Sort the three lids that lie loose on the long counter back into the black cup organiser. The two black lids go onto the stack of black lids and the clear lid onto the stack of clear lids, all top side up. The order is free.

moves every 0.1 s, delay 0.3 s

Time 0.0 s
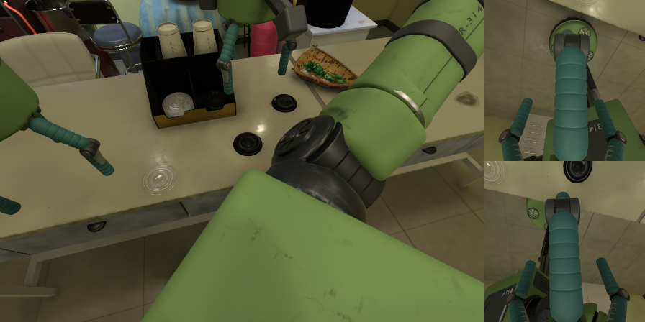C557 R504551330500600500553500585102e572509325 L445554285500600500553500585102e414506223

hold
R502503503501501500500
R504507507502502500500
R509516516505506501500
R514526526508509501500e515517497
R519535535511512501500e520519492
R522540540513514501500e521516486
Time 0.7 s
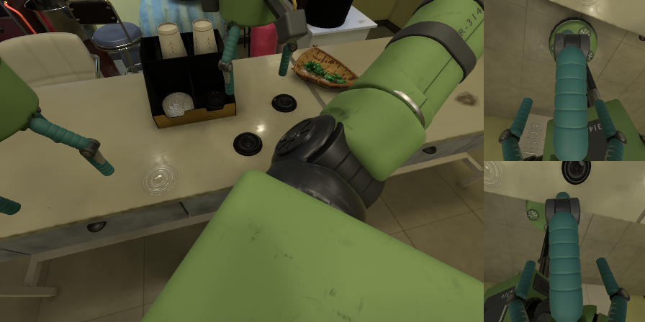C557 R505553332500600502555498583102e574511325 L445554285500600500553500585102e414506223

R524542542514515501500e520512483
R524543543514516501500e517507482 L500500500
R525543543514516501500
R525543544514516501500
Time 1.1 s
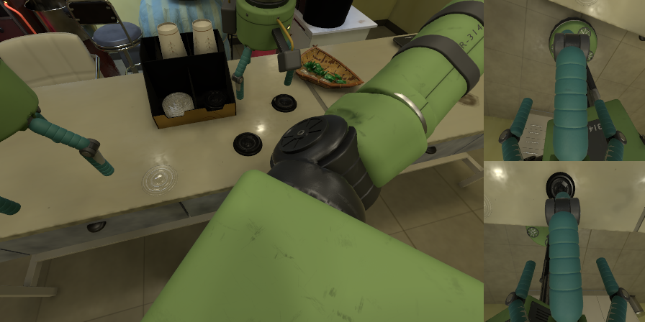C557 R512566345500599516567489573102e580517321 L445554285500600500553500585102e414506223

R525542544515516501500
R525543544515516501500
R525543544515516501500
R525543544514515501500
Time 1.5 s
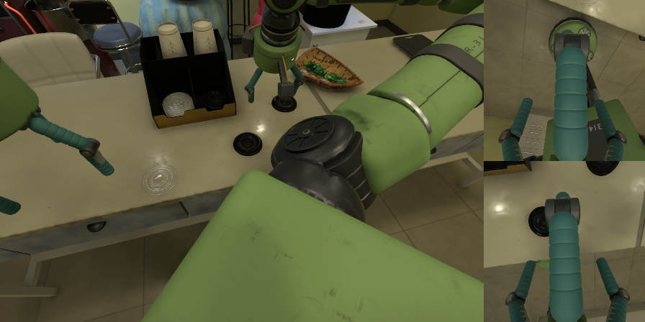C557 R521580360503595531580479556102e584518317 L445554285500600500553500585102e414506223

R525542544514515501500
R525542544514515501500
R525542542514515502500e494519520
R524540540514515502500e492522522
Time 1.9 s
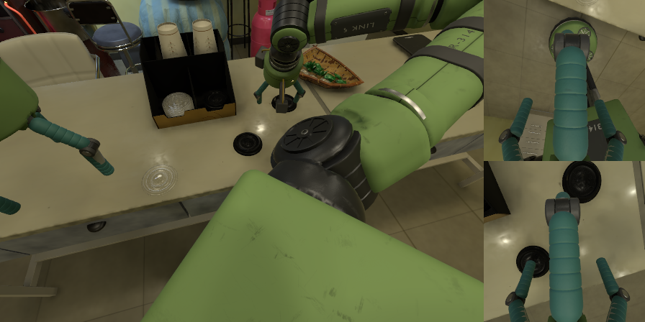C557 R529595374509589545589472537102e583520320 L445554285500600500553500585102e414506223

R520533534512512501500e494521519
R515524525509509500500
R508514515505505500500
R504506507503503500500
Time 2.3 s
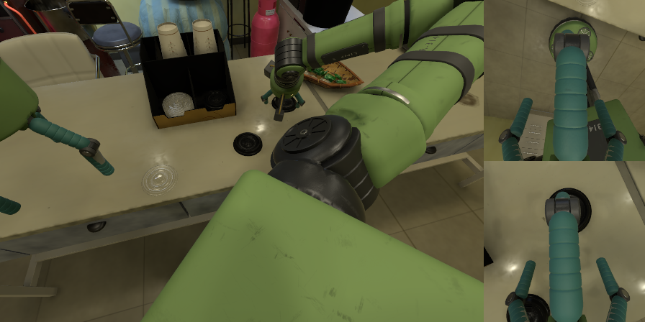C557 R538609388516581556594470517102e581527327 L445554285500600500553500585102e414506223

hold
hold
hold
R501500501
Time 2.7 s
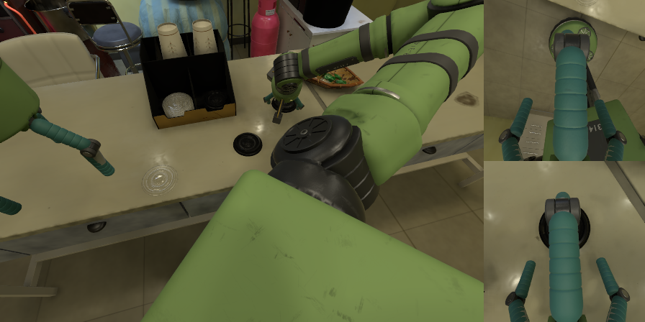C557 R540613392519579559594469511102e580529329 L445554285500600500553500585102e414506223

R502502507
R504504515
R507509526
R509513533
R508515529
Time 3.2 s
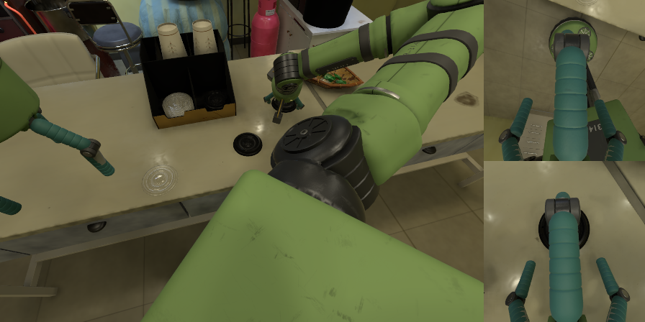C557 R540613392519579559594469511102e580529329 L445554285500600500553500585102e414506223

R506514519
R503510508
R501505502
hold
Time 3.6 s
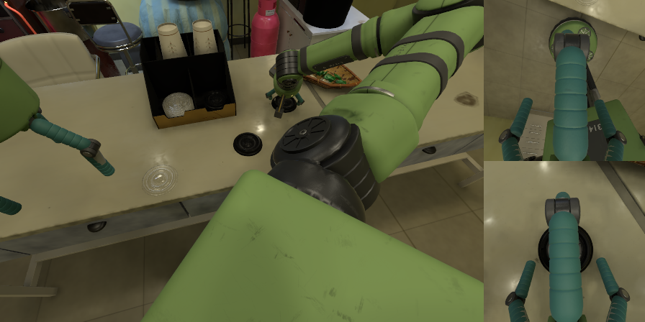C557 R543617402519579559594469511102e577533334 L445554285500600500553500585102e414506223

hold
hold
R500500500500500500485
hold
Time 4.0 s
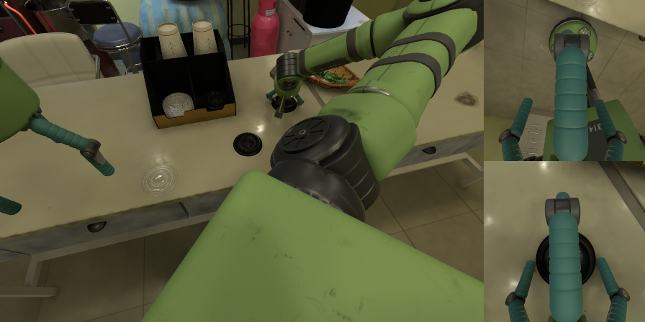C557 R544619404519579559594469511102e576533334 L445554285500600500553500585102e414506223

hold
R500500500
hold
hold
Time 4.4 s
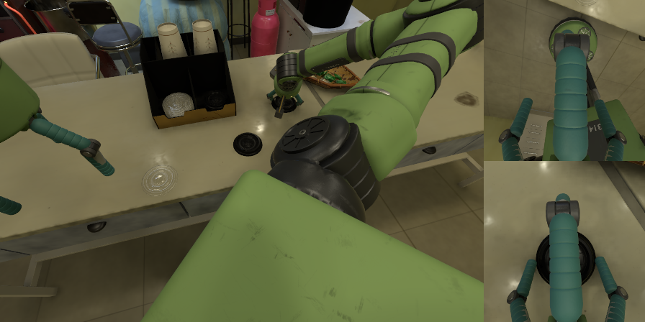C557 R544619404519579559594469511093e576533334 L445554285500600500553500585102e414506223

R500498500
R500494500
R499487499
R496480497
R494478495
R494481495
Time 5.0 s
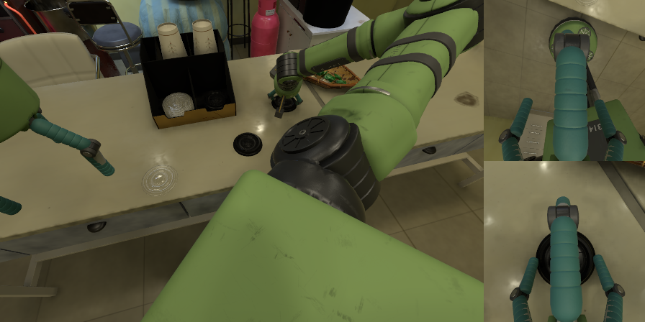C557 R544619404519579559594469511093e576533334 L445554285500600500553500585102e414506223

R496488496
hold
hold
hold
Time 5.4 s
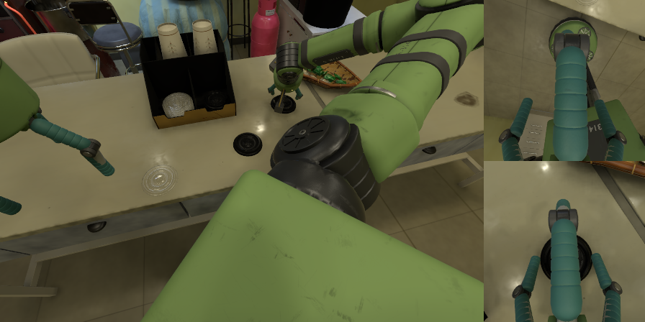C557 R542611402519578559594469511087e578530332 L445554285500600500553500585102e414506223

R501505499500500500515
R502509497
R502517497
R503520498
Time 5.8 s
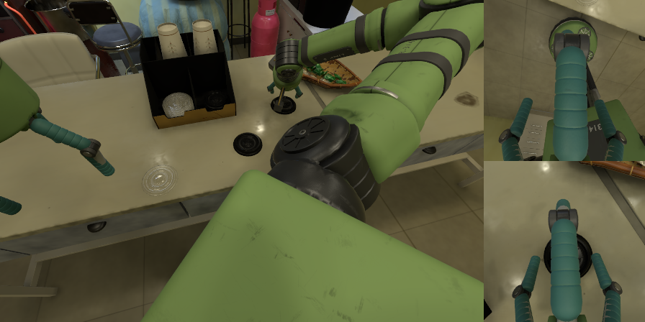C557 R542611402519579559594469511088e578530331 L445554285500600500553500585102e414506223

R502520500
R502516501
R500509501
R500504501
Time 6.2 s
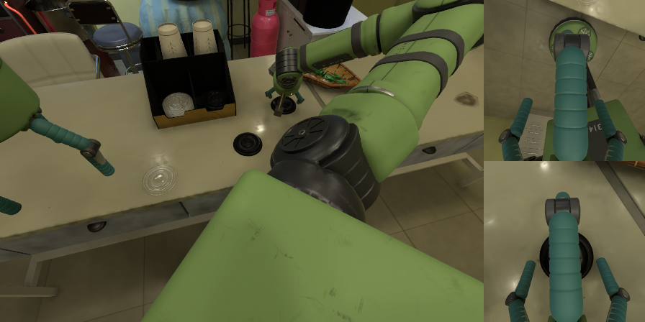C557 R542616401519579559594469511102e577531333 L445554285500600500553500585102e414506223

R500501500
hold
hold
R500500500500500500485
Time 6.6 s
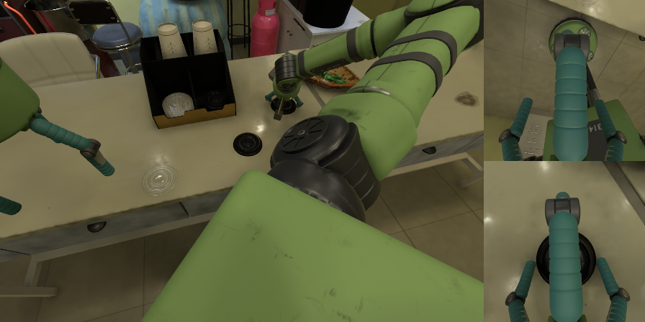C557 R543619402519579559594469511102e576532334 L445554285500600500553500585102e414506223

hold
hold
hold
R500498501
R500494500
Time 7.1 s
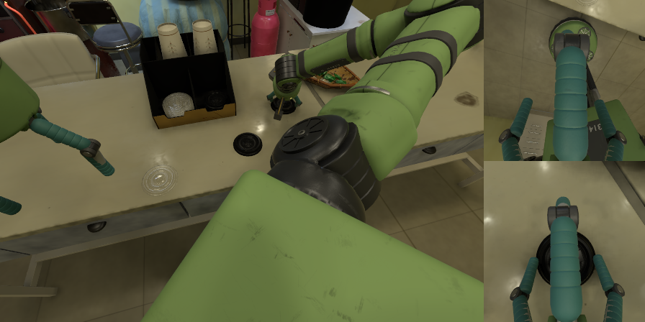C557 R543619401519579559594469511092e576532334 L445554285500600500553500585102e414506223

R499487499
R497481497
R495478496
R494481495
R495487496
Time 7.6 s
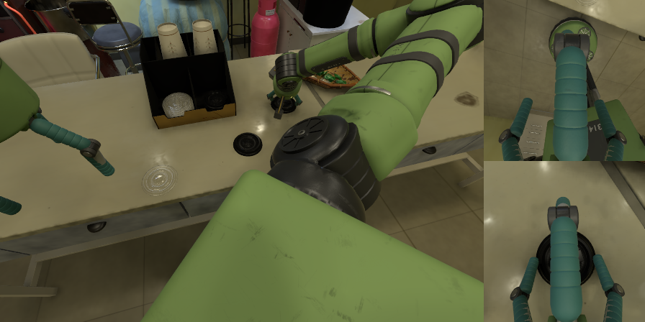C557 R543618401519579559594469511092e577532333 L445554285500600500553500585102e414506223

hold
hold
hold
R502495495
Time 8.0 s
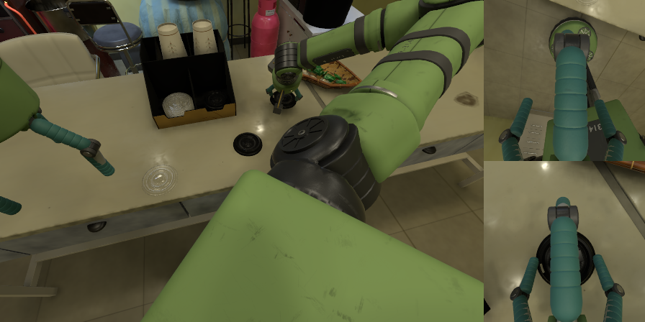C557 R541611400519579559594469511092e578529331 L445554285500600500553500585102e414506223

R502488489
R501474476500501500500e512488481
R496465467500502500500
R481461463500503500500
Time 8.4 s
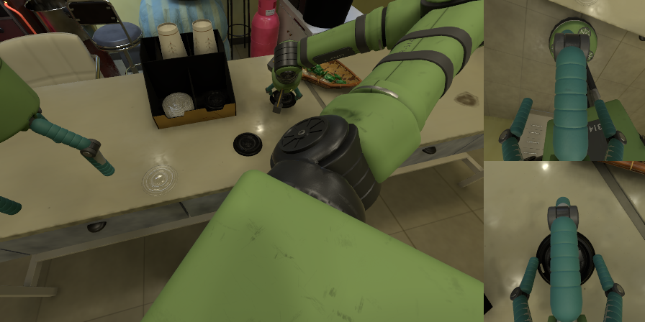C557 R541610399519579559594469511092e578528330 L445554285500600500553500585102e414506223

R465466465499503500500
R447477475499503500500
R436488485499503500500
R430496493500503500500
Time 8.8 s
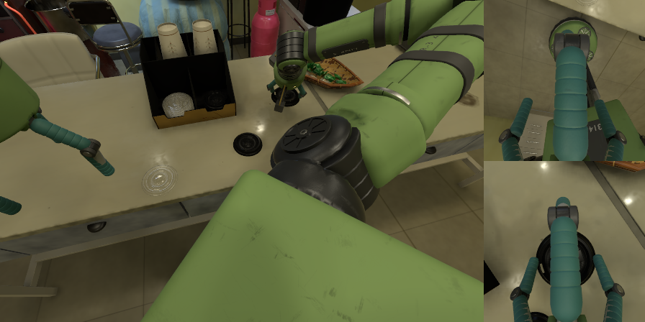C557 R538598389520578559595469508092e581524325 L445554285500600500553500585102e413506223

R428500497
R430501501500502500500
R432500506500502500500
R437500516
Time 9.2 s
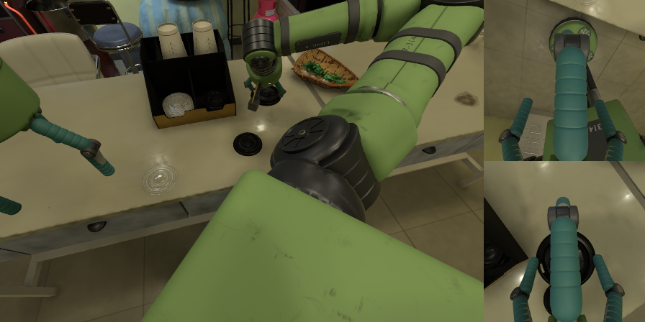C557 R517594383522579557595469505092e569536341 L445554285500600500553500585102e414506223

R443500527501501500500e438545519
R454504538501501500500
R465508544
R478517538
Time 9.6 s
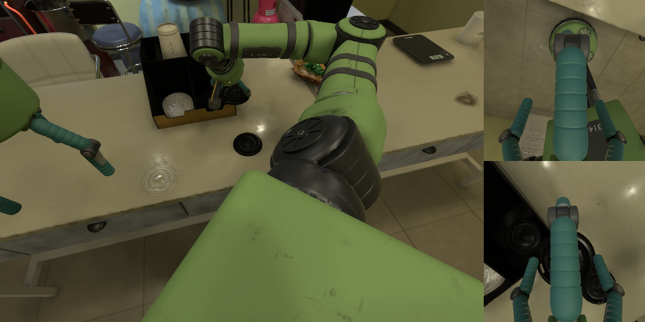C557 R494594387524579556595469503092e547558353 L445554285500600500553500585102e414506223

R488525528
R497531515
R502532507
R503530502
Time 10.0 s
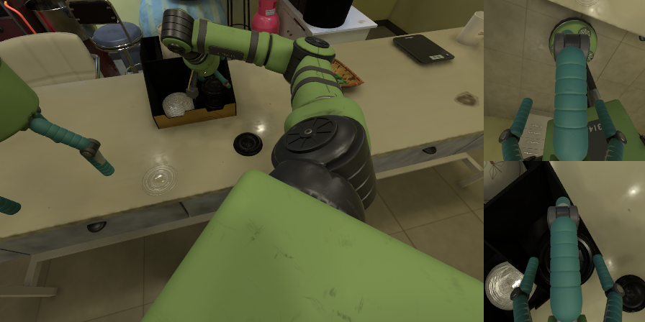C557 R483597400525579556595469502092e536563355 L445554285500600500553500585102e414506223

R503527501
R502521501
R501514501500500500510
R500507500500500500506
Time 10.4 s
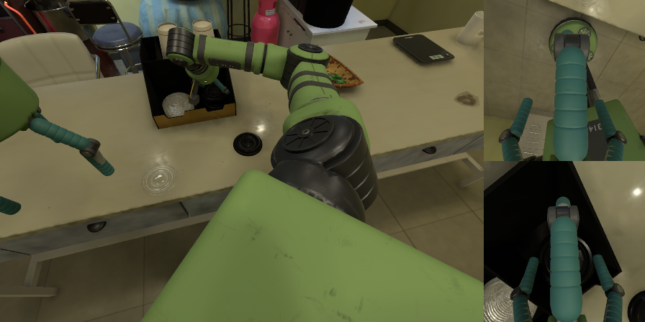C557 R482606403524579557595469502092e536565354 L445554285500600500553500585102e414506223

hold
hold
hold
hold
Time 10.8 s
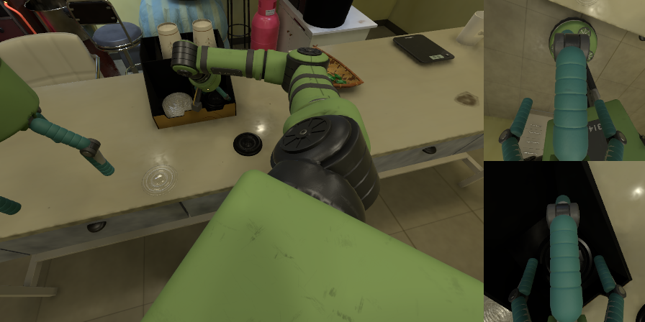C557 R483612403525579557595469502099e537567354 L445554285500600500553500585102e414506223

R499494500500500500504
R499486498
R501477489
R504473477
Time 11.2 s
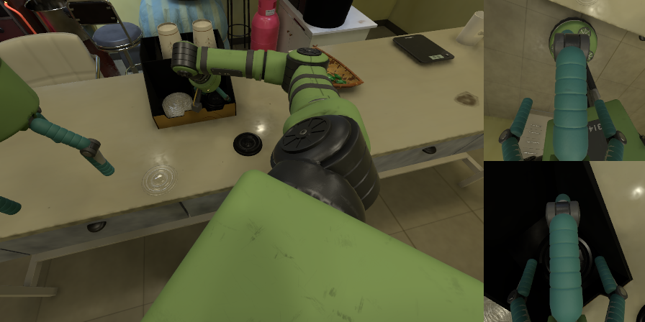C557 R483612403525579557595469502100e537567354 L445554285500600500553500585102e414506223

R508479460500501500500
R512489448500503500500
R516499439
R518503439500504500500e511492499
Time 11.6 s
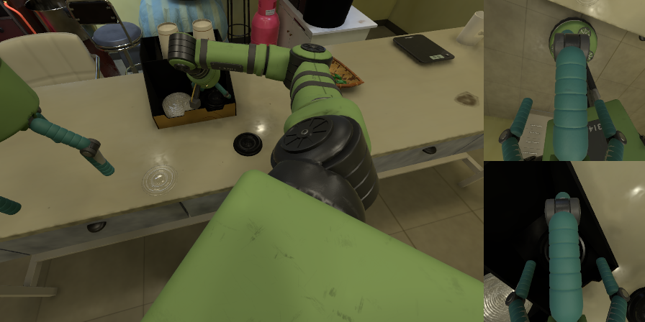C557 R483605398524579557595469502102e538565354 L445554285500600500553500585102e414506223

R517505446500506500500e507482502
R516506455499509500500e499475504
R515507461499511500500e494473505
R516510461499514499500e490476506
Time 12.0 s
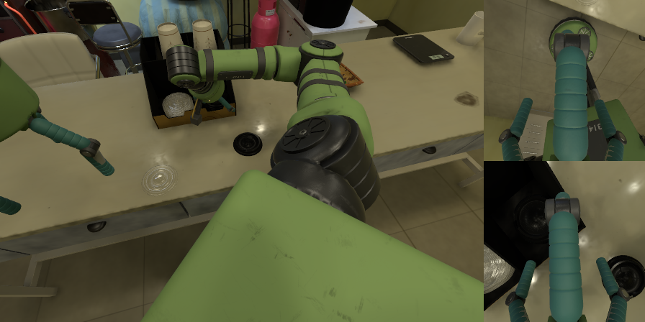C557 R488604379526578557595470499102e542563354 L445554285500600500553500585102e414506223

R519512459499517499500e485479505
R521514457499519499500e482485504
R523515456499520500500e485490503
R521514461500518500500e486496502
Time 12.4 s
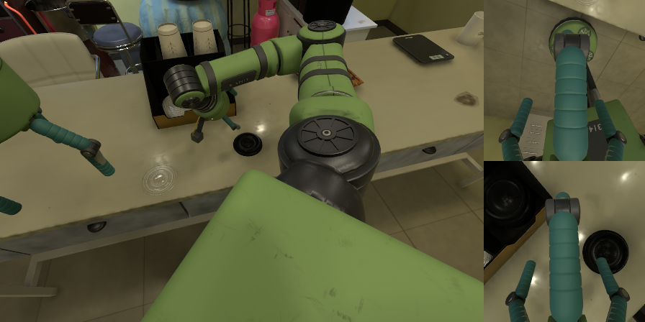C557 R493607365532579553594470487102e541554355 L445554285500600500553500585102e414506223

R516511470500514500500
R509507481500509499500
R504504491
R501502497499502500500
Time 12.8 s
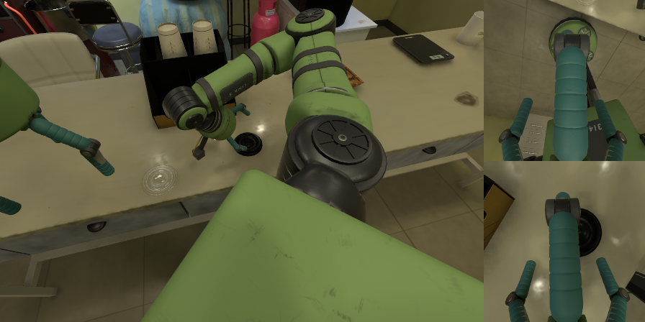C557 R500612349544579544589470465102e535550357 L445554285500600500553500585102e414506223

hold
hold
hold
R505502505
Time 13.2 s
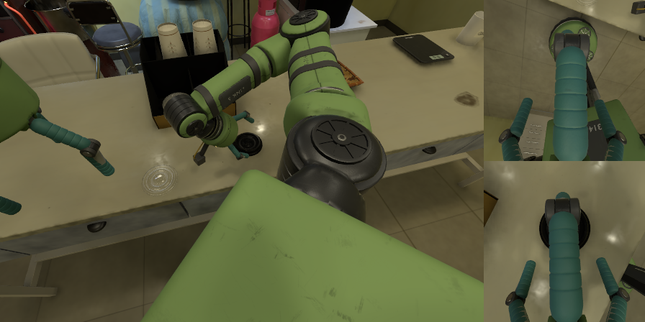C557 R501613347546579542587469462102e534551357 L445554285500600500553500585102e414506223

R511505510
R521510519
R526513523
R523514521
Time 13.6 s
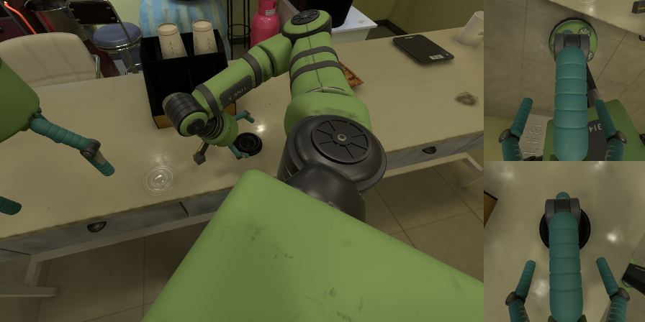C557 R502613348546579541587469462102e535551357 L445554285500600500553500585102e414506223

R515514514
R506510506
hold
R499502500
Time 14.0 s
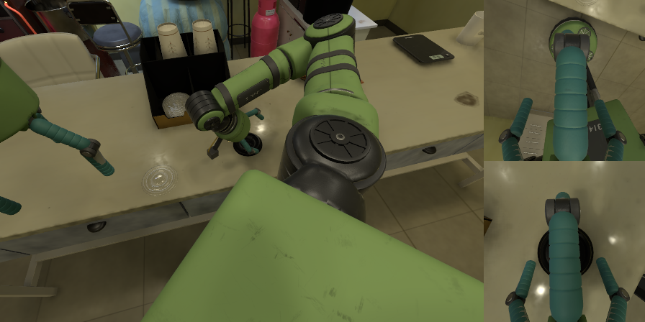C557 R510617354546579541587469462102e545552354 L445554285500600500553500585102e413506223

hold
R500500500500500500486
hold
hold
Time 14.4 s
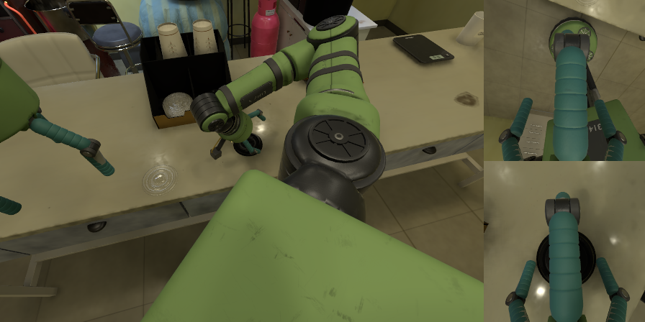C557 R511619355546579541587469462102e548552354 L445554285500600500553500585102e414506223

hold
R500498500
R501494500
R500488500
R499481500
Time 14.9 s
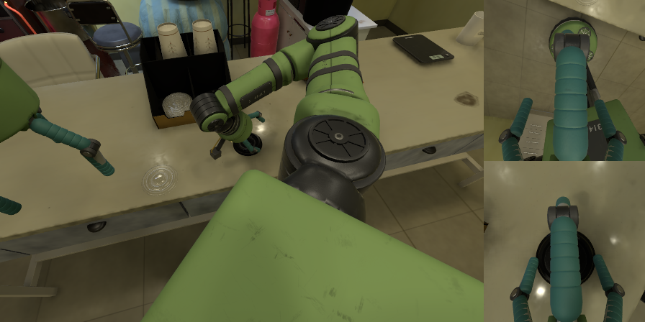C557 R511619355546579541587469462092e547552354 L445554285500600500553500585102e414506223

R498479501
R498481501
R499487501
hold
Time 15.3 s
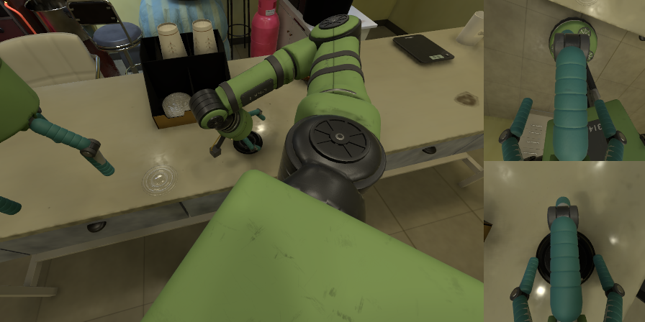C557 R510615355545579541587470462092e548551353 L445554285500600500553500585102e414506223

R500498500
hold
hold
R495498503500497500500
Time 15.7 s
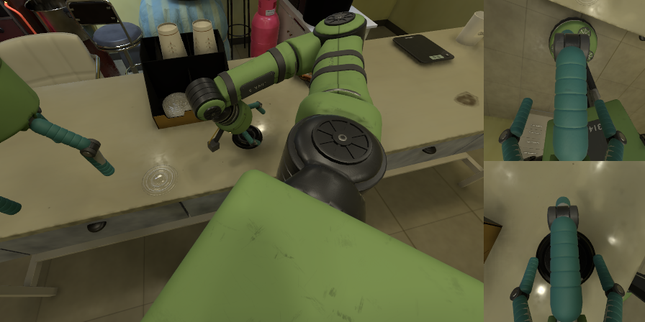C557 R510611356546579541587469462092e549550353 L445554285500600500553500585102e414506223

R490496508500494500500
R479491516500488500500
R471488523500483500500
R465486529500479500500
R463486533500477500500
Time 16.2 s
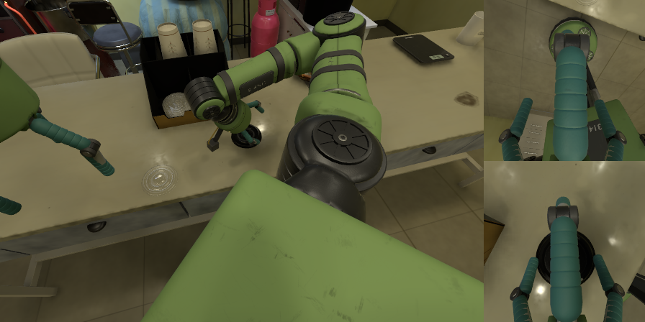C557 R508610357544579543589469466092e548550354 L445554285500600500553500585102e414506223

R464487537500477500500
R465487540501480501500
R468489547501486501500e491493502 Le500500500
R471492553
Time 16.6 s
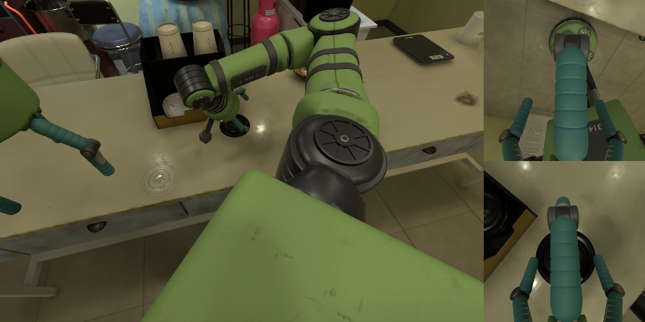C557 R498606365535579551594469484092e545549354 L445554285500600500553500585102e414506223

R475495559
R480499559
R487506553500500500500
R494514543
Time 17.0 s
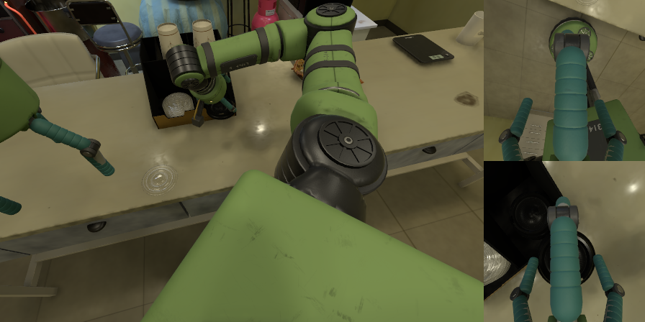C557 R487602381524579557595469502092e542547355 L445554285500600500553500585102e414506223

R499521527
R503523513
R503520503
R502514500500500500510
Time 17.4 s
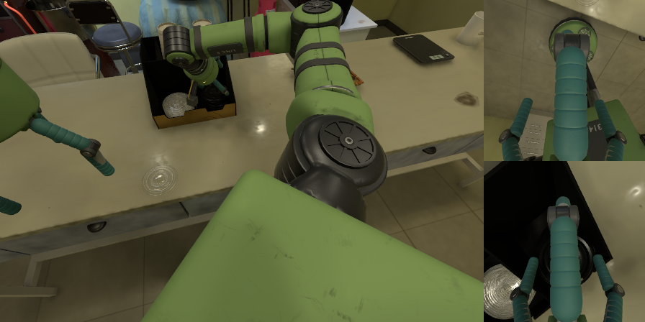C557 R482604401525579556595469502092e536547356 L445554285500600500553500585102e414506223

R501508500500500500506
hold
hold
hold
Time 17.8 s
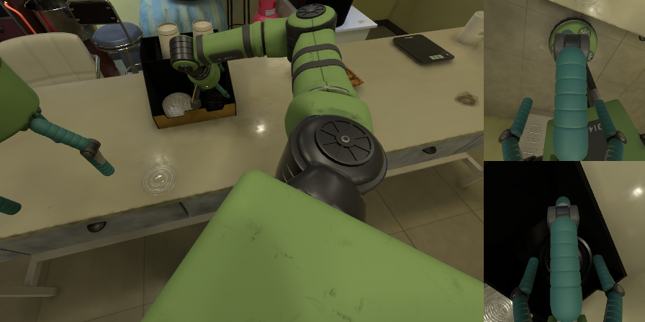C557 R483610403524579557595469502093e535549356 L445554285500600500553500585102e414506223

hold
R500493499500500500504 L498500493
R499485498 L495500484
R497473493 L490500468
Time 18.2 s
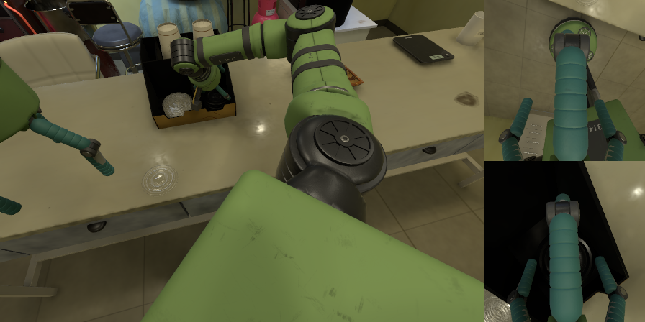C557 R483611403524579557595469502098e535549356 L445554285500600500553500585102e414506223

R494467484500498500500 L486500454
R491472466500496501500 L482500442e480503446
R489484449499494500500 L480500436e481505439
R488496437499493500500 L480499434e485507435
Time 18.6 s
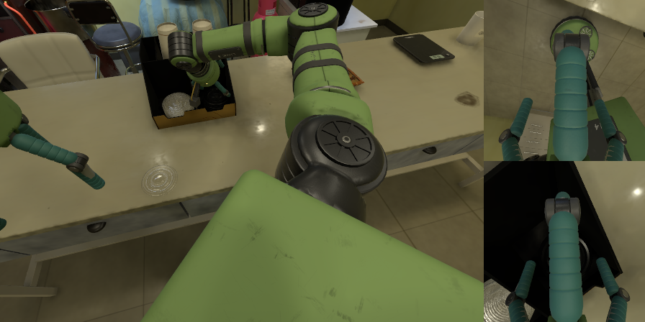C557 R482604401524579557595469503102e536547356 L442554276500600500553500585102e409506214

R487501434498492500500 L481499434e488511434
R484505434498491500500 L481500437e493514436
R481507436498491500500 L482500442
R477509436498491500500e464498502 L486500454
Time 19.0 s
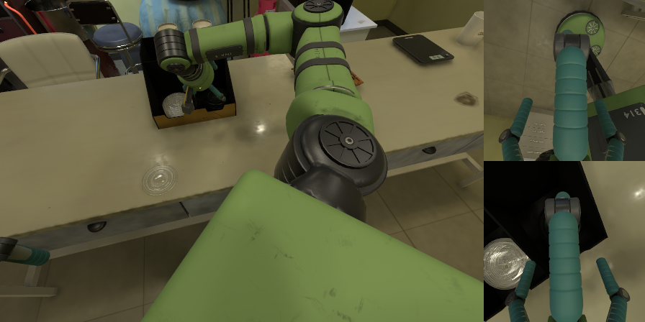C557 R478600383519579558595470511102e536546356 L435554255500600501553499585102e403509193

R474511438498492500500e455498501 L490500467
R471513440498492500500e447495498 L494500483
R469515441498492500500e440489494
R469517442498491500500e434482487 L499500500
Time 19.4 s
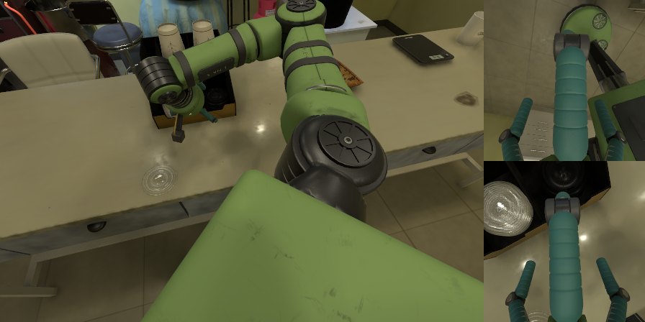C557 R471601363513580558593470520102e530546357 L430554239500600501553499585102e402513178

R468516443498491500500e434483482
R468516443498491500500e435489477
R468515442498491500500e436492471
R469514444498492500500e440495468
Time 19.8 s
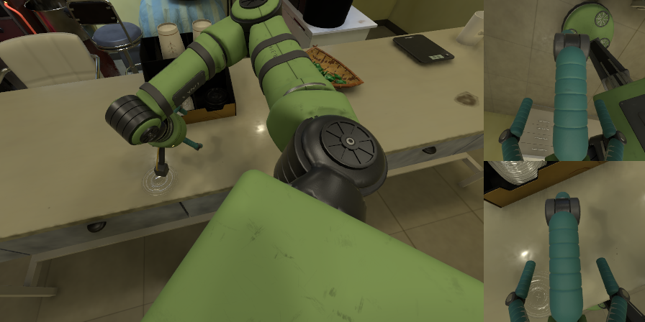C557 R459607340506581558590471531102e504541354 L429554236500600500553500585102e402514173

R472514449498492500500
R478511459498494500500
R485508472498495501500
R492504485
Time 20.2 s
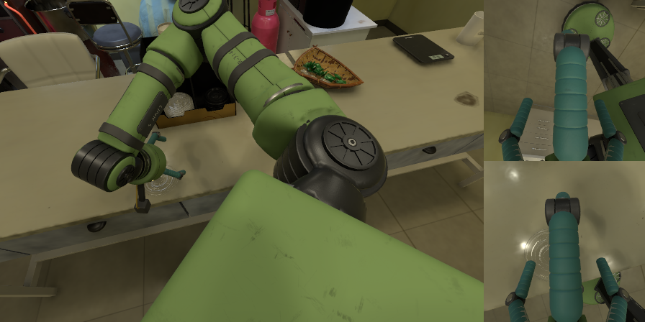C557 R449612324501582557587471539102e487539347 L429554236500600500553500585102e402514174

hold
R499501499500500500500
hold
hold
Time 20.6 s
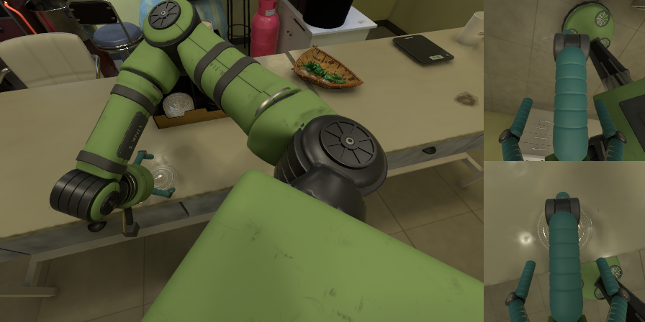C557 R444614314498583556585472544102e477541340 L429554236500600500553500585102e402514174

R500504504
R500509508
R499515516
R499518520
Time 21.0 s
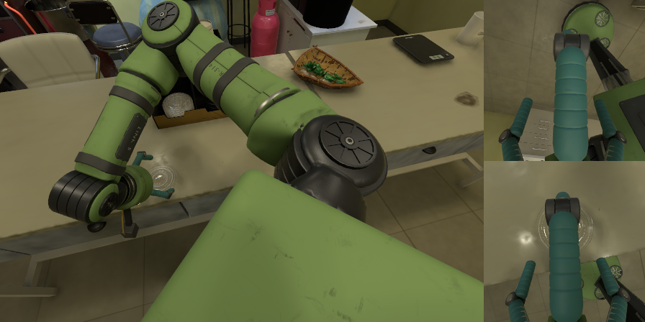C557 R444615314498583556585472544102e476542340 L429554236500600500553500585102e402514174

R499514522
R499508521 L500500500
R499502517
R499500514
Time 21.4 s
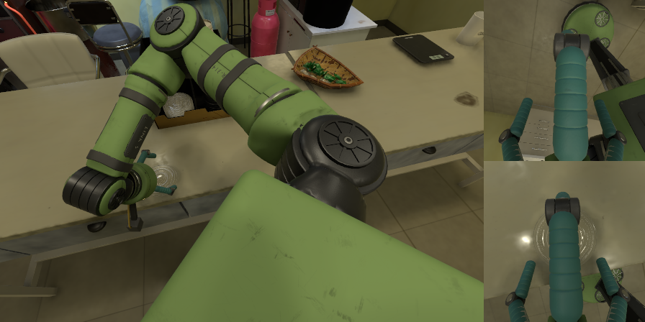C557 R444620319499583556585472544102e478544341 L429554236500600500553500585102e402514174

R499500509
hold
hold
R500500500
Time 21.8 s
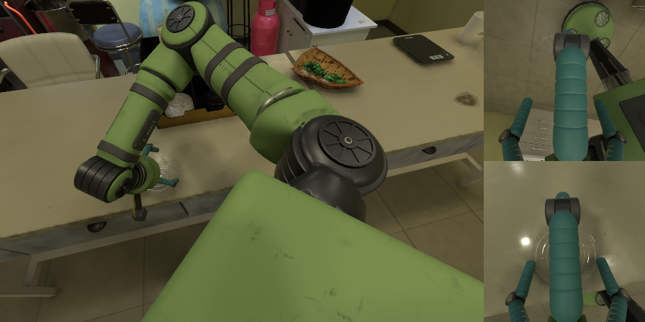C557 R443621326498583556585472544102e482544345 L429554236500600500553500585102e402514174

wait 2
R500497501
R500495503
R500496507
R500499510
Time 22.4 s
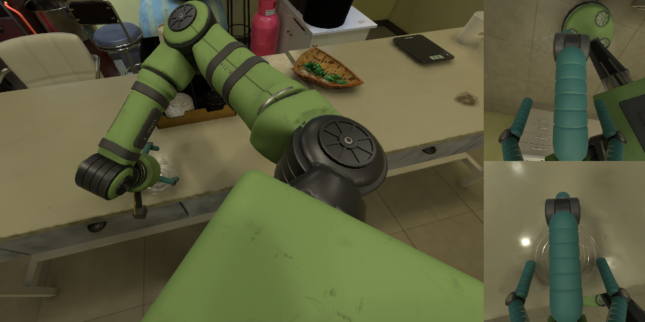C557 R443621326498583556585472544102e482544345 L429554236500600500553500585102e402514174

R500503508
R499506505
R500506501
R500505500
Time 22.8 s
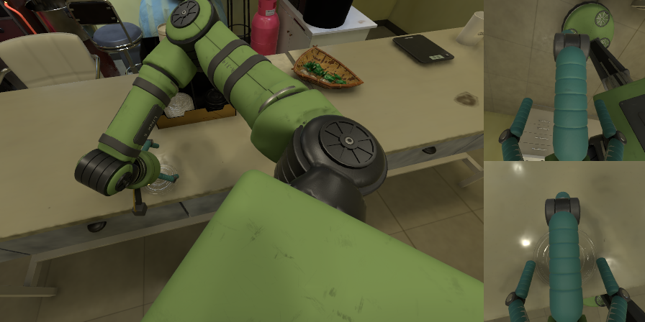C557 R443620328498583556585472544102e484543346 L429554236500600500553500585102e402514174

R500504500500500500495
hold
hold
hold
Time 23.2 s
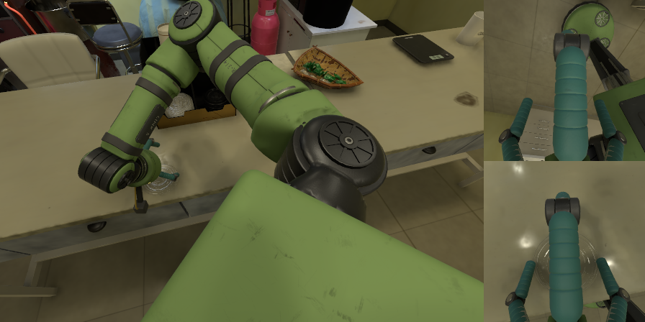C557 R443621329498583556585472544102e484544346 L429554236500600500553500585102e402514174

R500503500
R500499500
R500495500
R501486502
R501479503
R502478503
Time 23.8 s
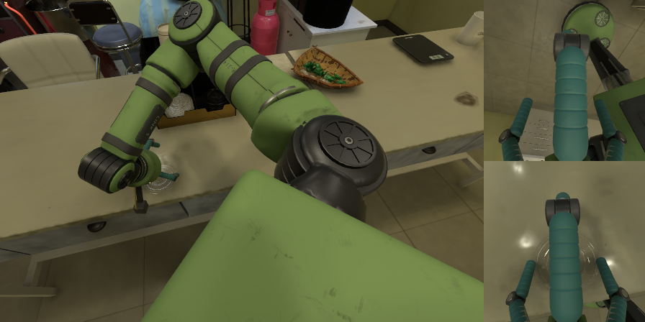C557 R443621329498583556585472544101e484543346 L429554236500600500553500585102e402514174

R502483502
R501491502
R500496501
hold
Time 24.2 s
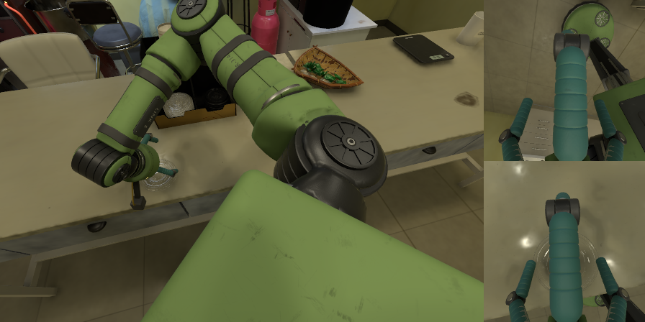C557 R444614330498583556585472544101e487539347 L429554236500600500553500585102e402514174

hold
hold
R501498507500502500500
R503496515500504500500
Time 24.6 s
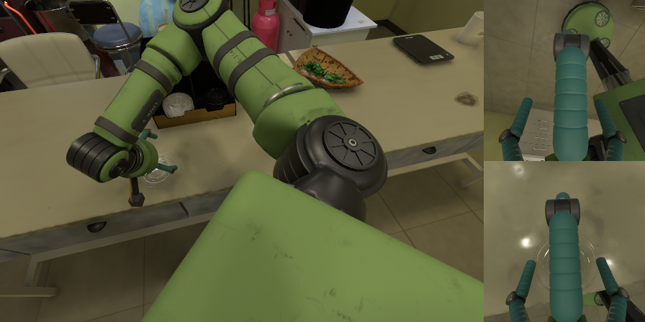C557 R444613330498583556585472544101e487539347 L429554236500600500553500585102e402514174

R505492532500509500500
R508489545500512500500
R510486557500516500500
R511485562500518500500
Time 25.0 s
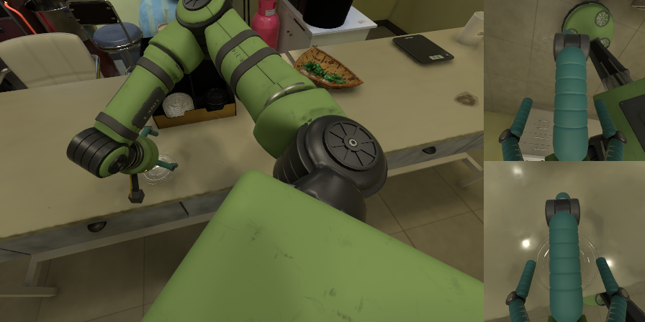C557 R444612333500583556586472542101e489539348 L429554236500600500553500585102e402514174

R510485564500518500500
R509486564501518500500
R506488563501514500500
R503490563501511500500e512498503
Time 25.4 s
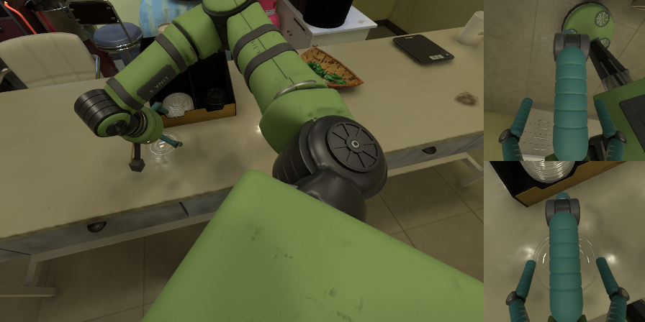C557 R448607352510583555593472525101e499537352 L429554236500600500553500585102e402514173

R500493563501507500500e506497501
R498496562501505500500
R496499559501503500500
R495502554500503500500
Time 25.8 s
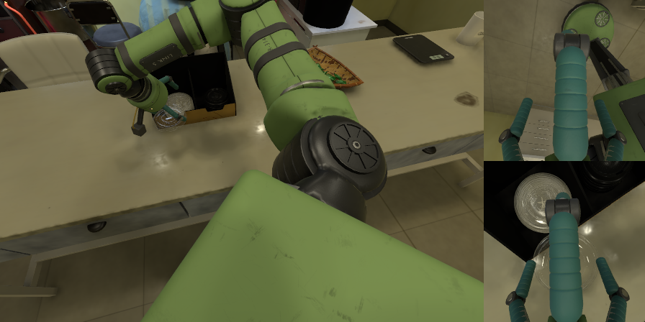C557 R450603373519583552595472509101e505537354 L429554236500600500553500585102e402514174

R498508540
R500512523
R502511508
hold
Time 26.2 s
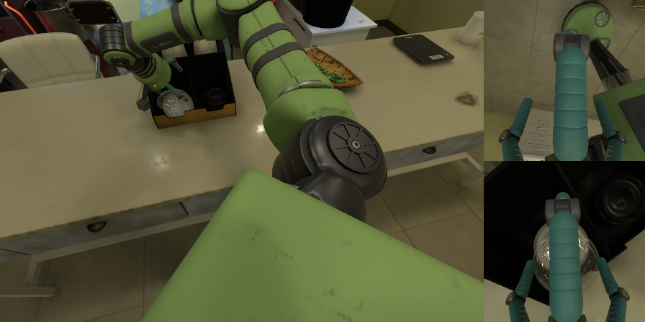C557 R450603394522583551596472504101e504537354 L429554236500600500553500585102e402514174

hold
hold
hold
R500505500
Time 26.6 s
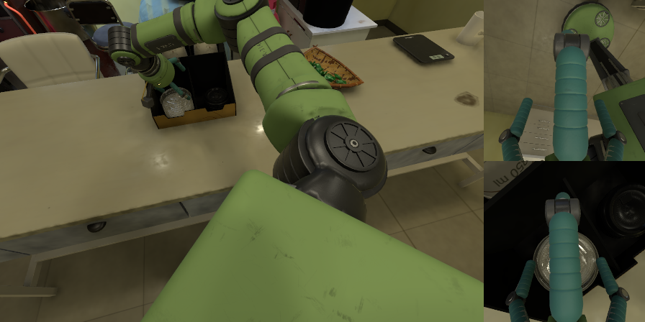C557 R450606397522583551596472504101e504539354 L429554236500600500553500585102e402514174

R501509499
R501510499
R500508500500500500510
hold
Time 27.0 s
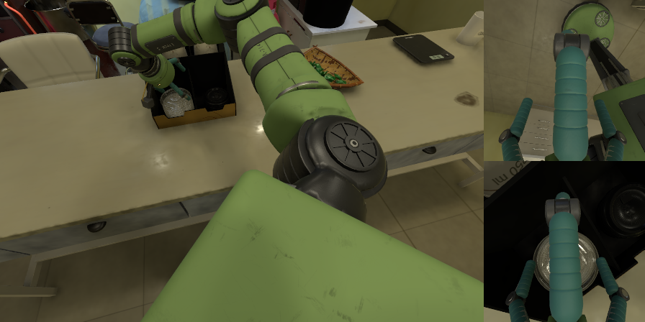C557 R451607397522583551596472504101e504540354 L429554236500600500553500585102e402514174

hold
hold
R500498499
R500494499
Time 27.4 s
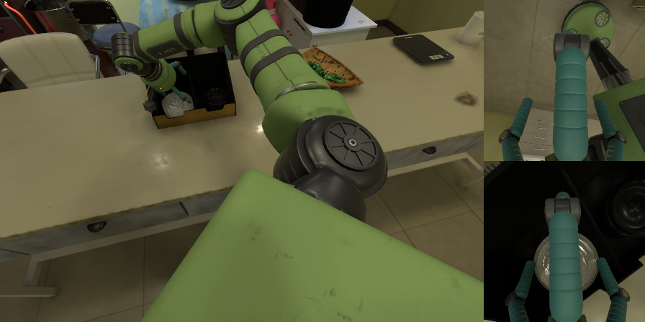C557 R451609397522583551596472504102e503541354 L429554236500600500553500585102e402514174

R500490500
hold
R500495500
hold
hold
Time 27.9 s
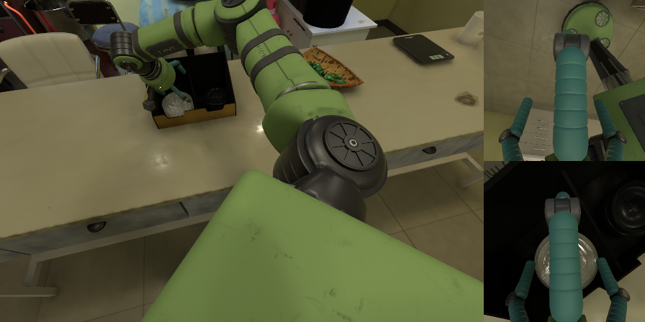C557 R450607397522583551596472504102e504540354 L429554236500600500553500585102e402514174

hold
R500493500
R500486497
R503481481
R507481463
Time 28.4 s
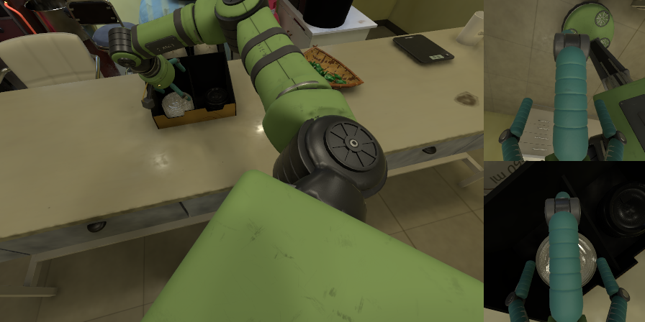C557 R451606397522583551596472504102e504540354 L429554236500600500553500585102e402514174

R512482446
R516481439
R517480435
R518478436
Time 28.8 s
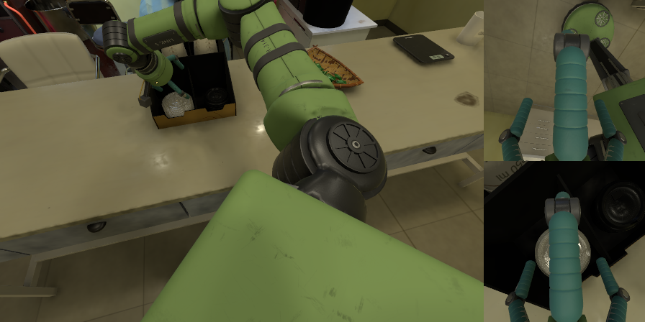C557 R451601392522583551596472505102e506537354 L429554236500600500553500585102e402514173

R517478438
R517479442e499484496
R513483454e497482495
R509487468e495479493
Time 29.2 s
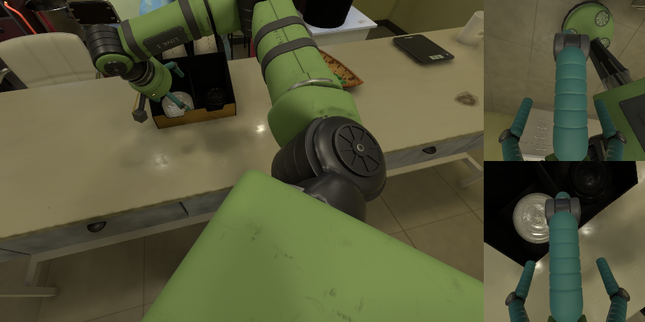C557 R457593368521583552596472505102e511532354 L429554236500600500553500585102e402514174

R505494483
hold
hold
R500500500500500500500
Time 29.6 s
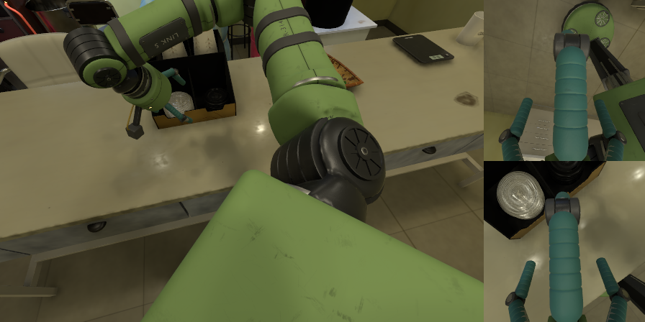C557 R461588353521583552596472505102e510526353 L429554236500600500553500585102e402514174

hold
hold
hold
hold
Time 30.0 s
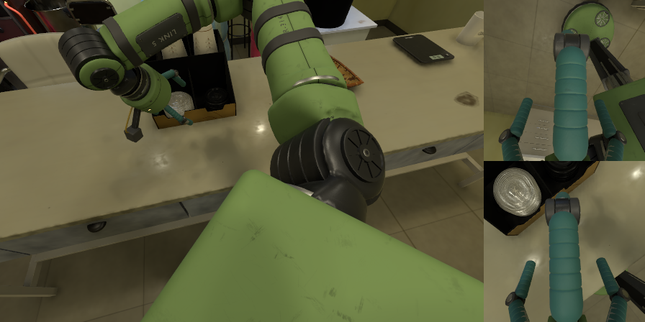C557 R461588352522583551596472504102e510526352 L429554236500600500553500585102e402514174

hold
hold
hold
hold
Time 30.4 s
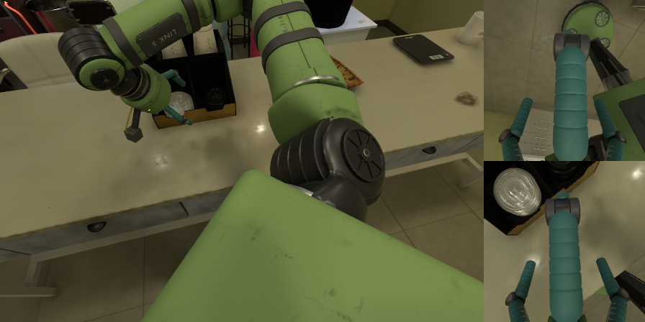C557 R461587352522583552596472504102e510526352 L429554236500600500553500585102e402514174

hold
hold
hold
hold
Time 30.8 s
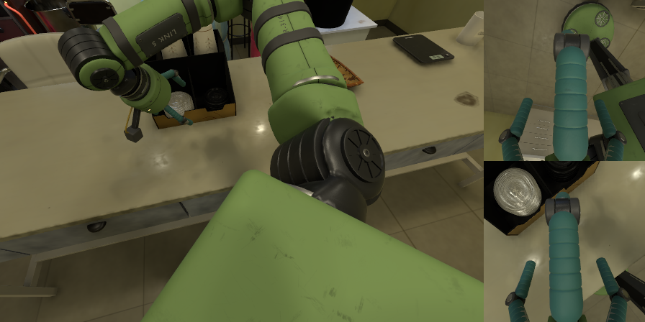C557 R461587352522583551596472504102e510526352 L429554236500600500553500585102e402514174

hold
hold
hold
hold
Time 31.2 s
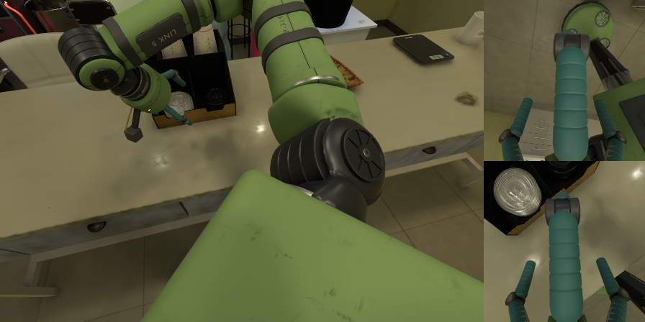C557 R461587352522583551596472504102e510526352 L429554236500600500553500585102e402514174

done
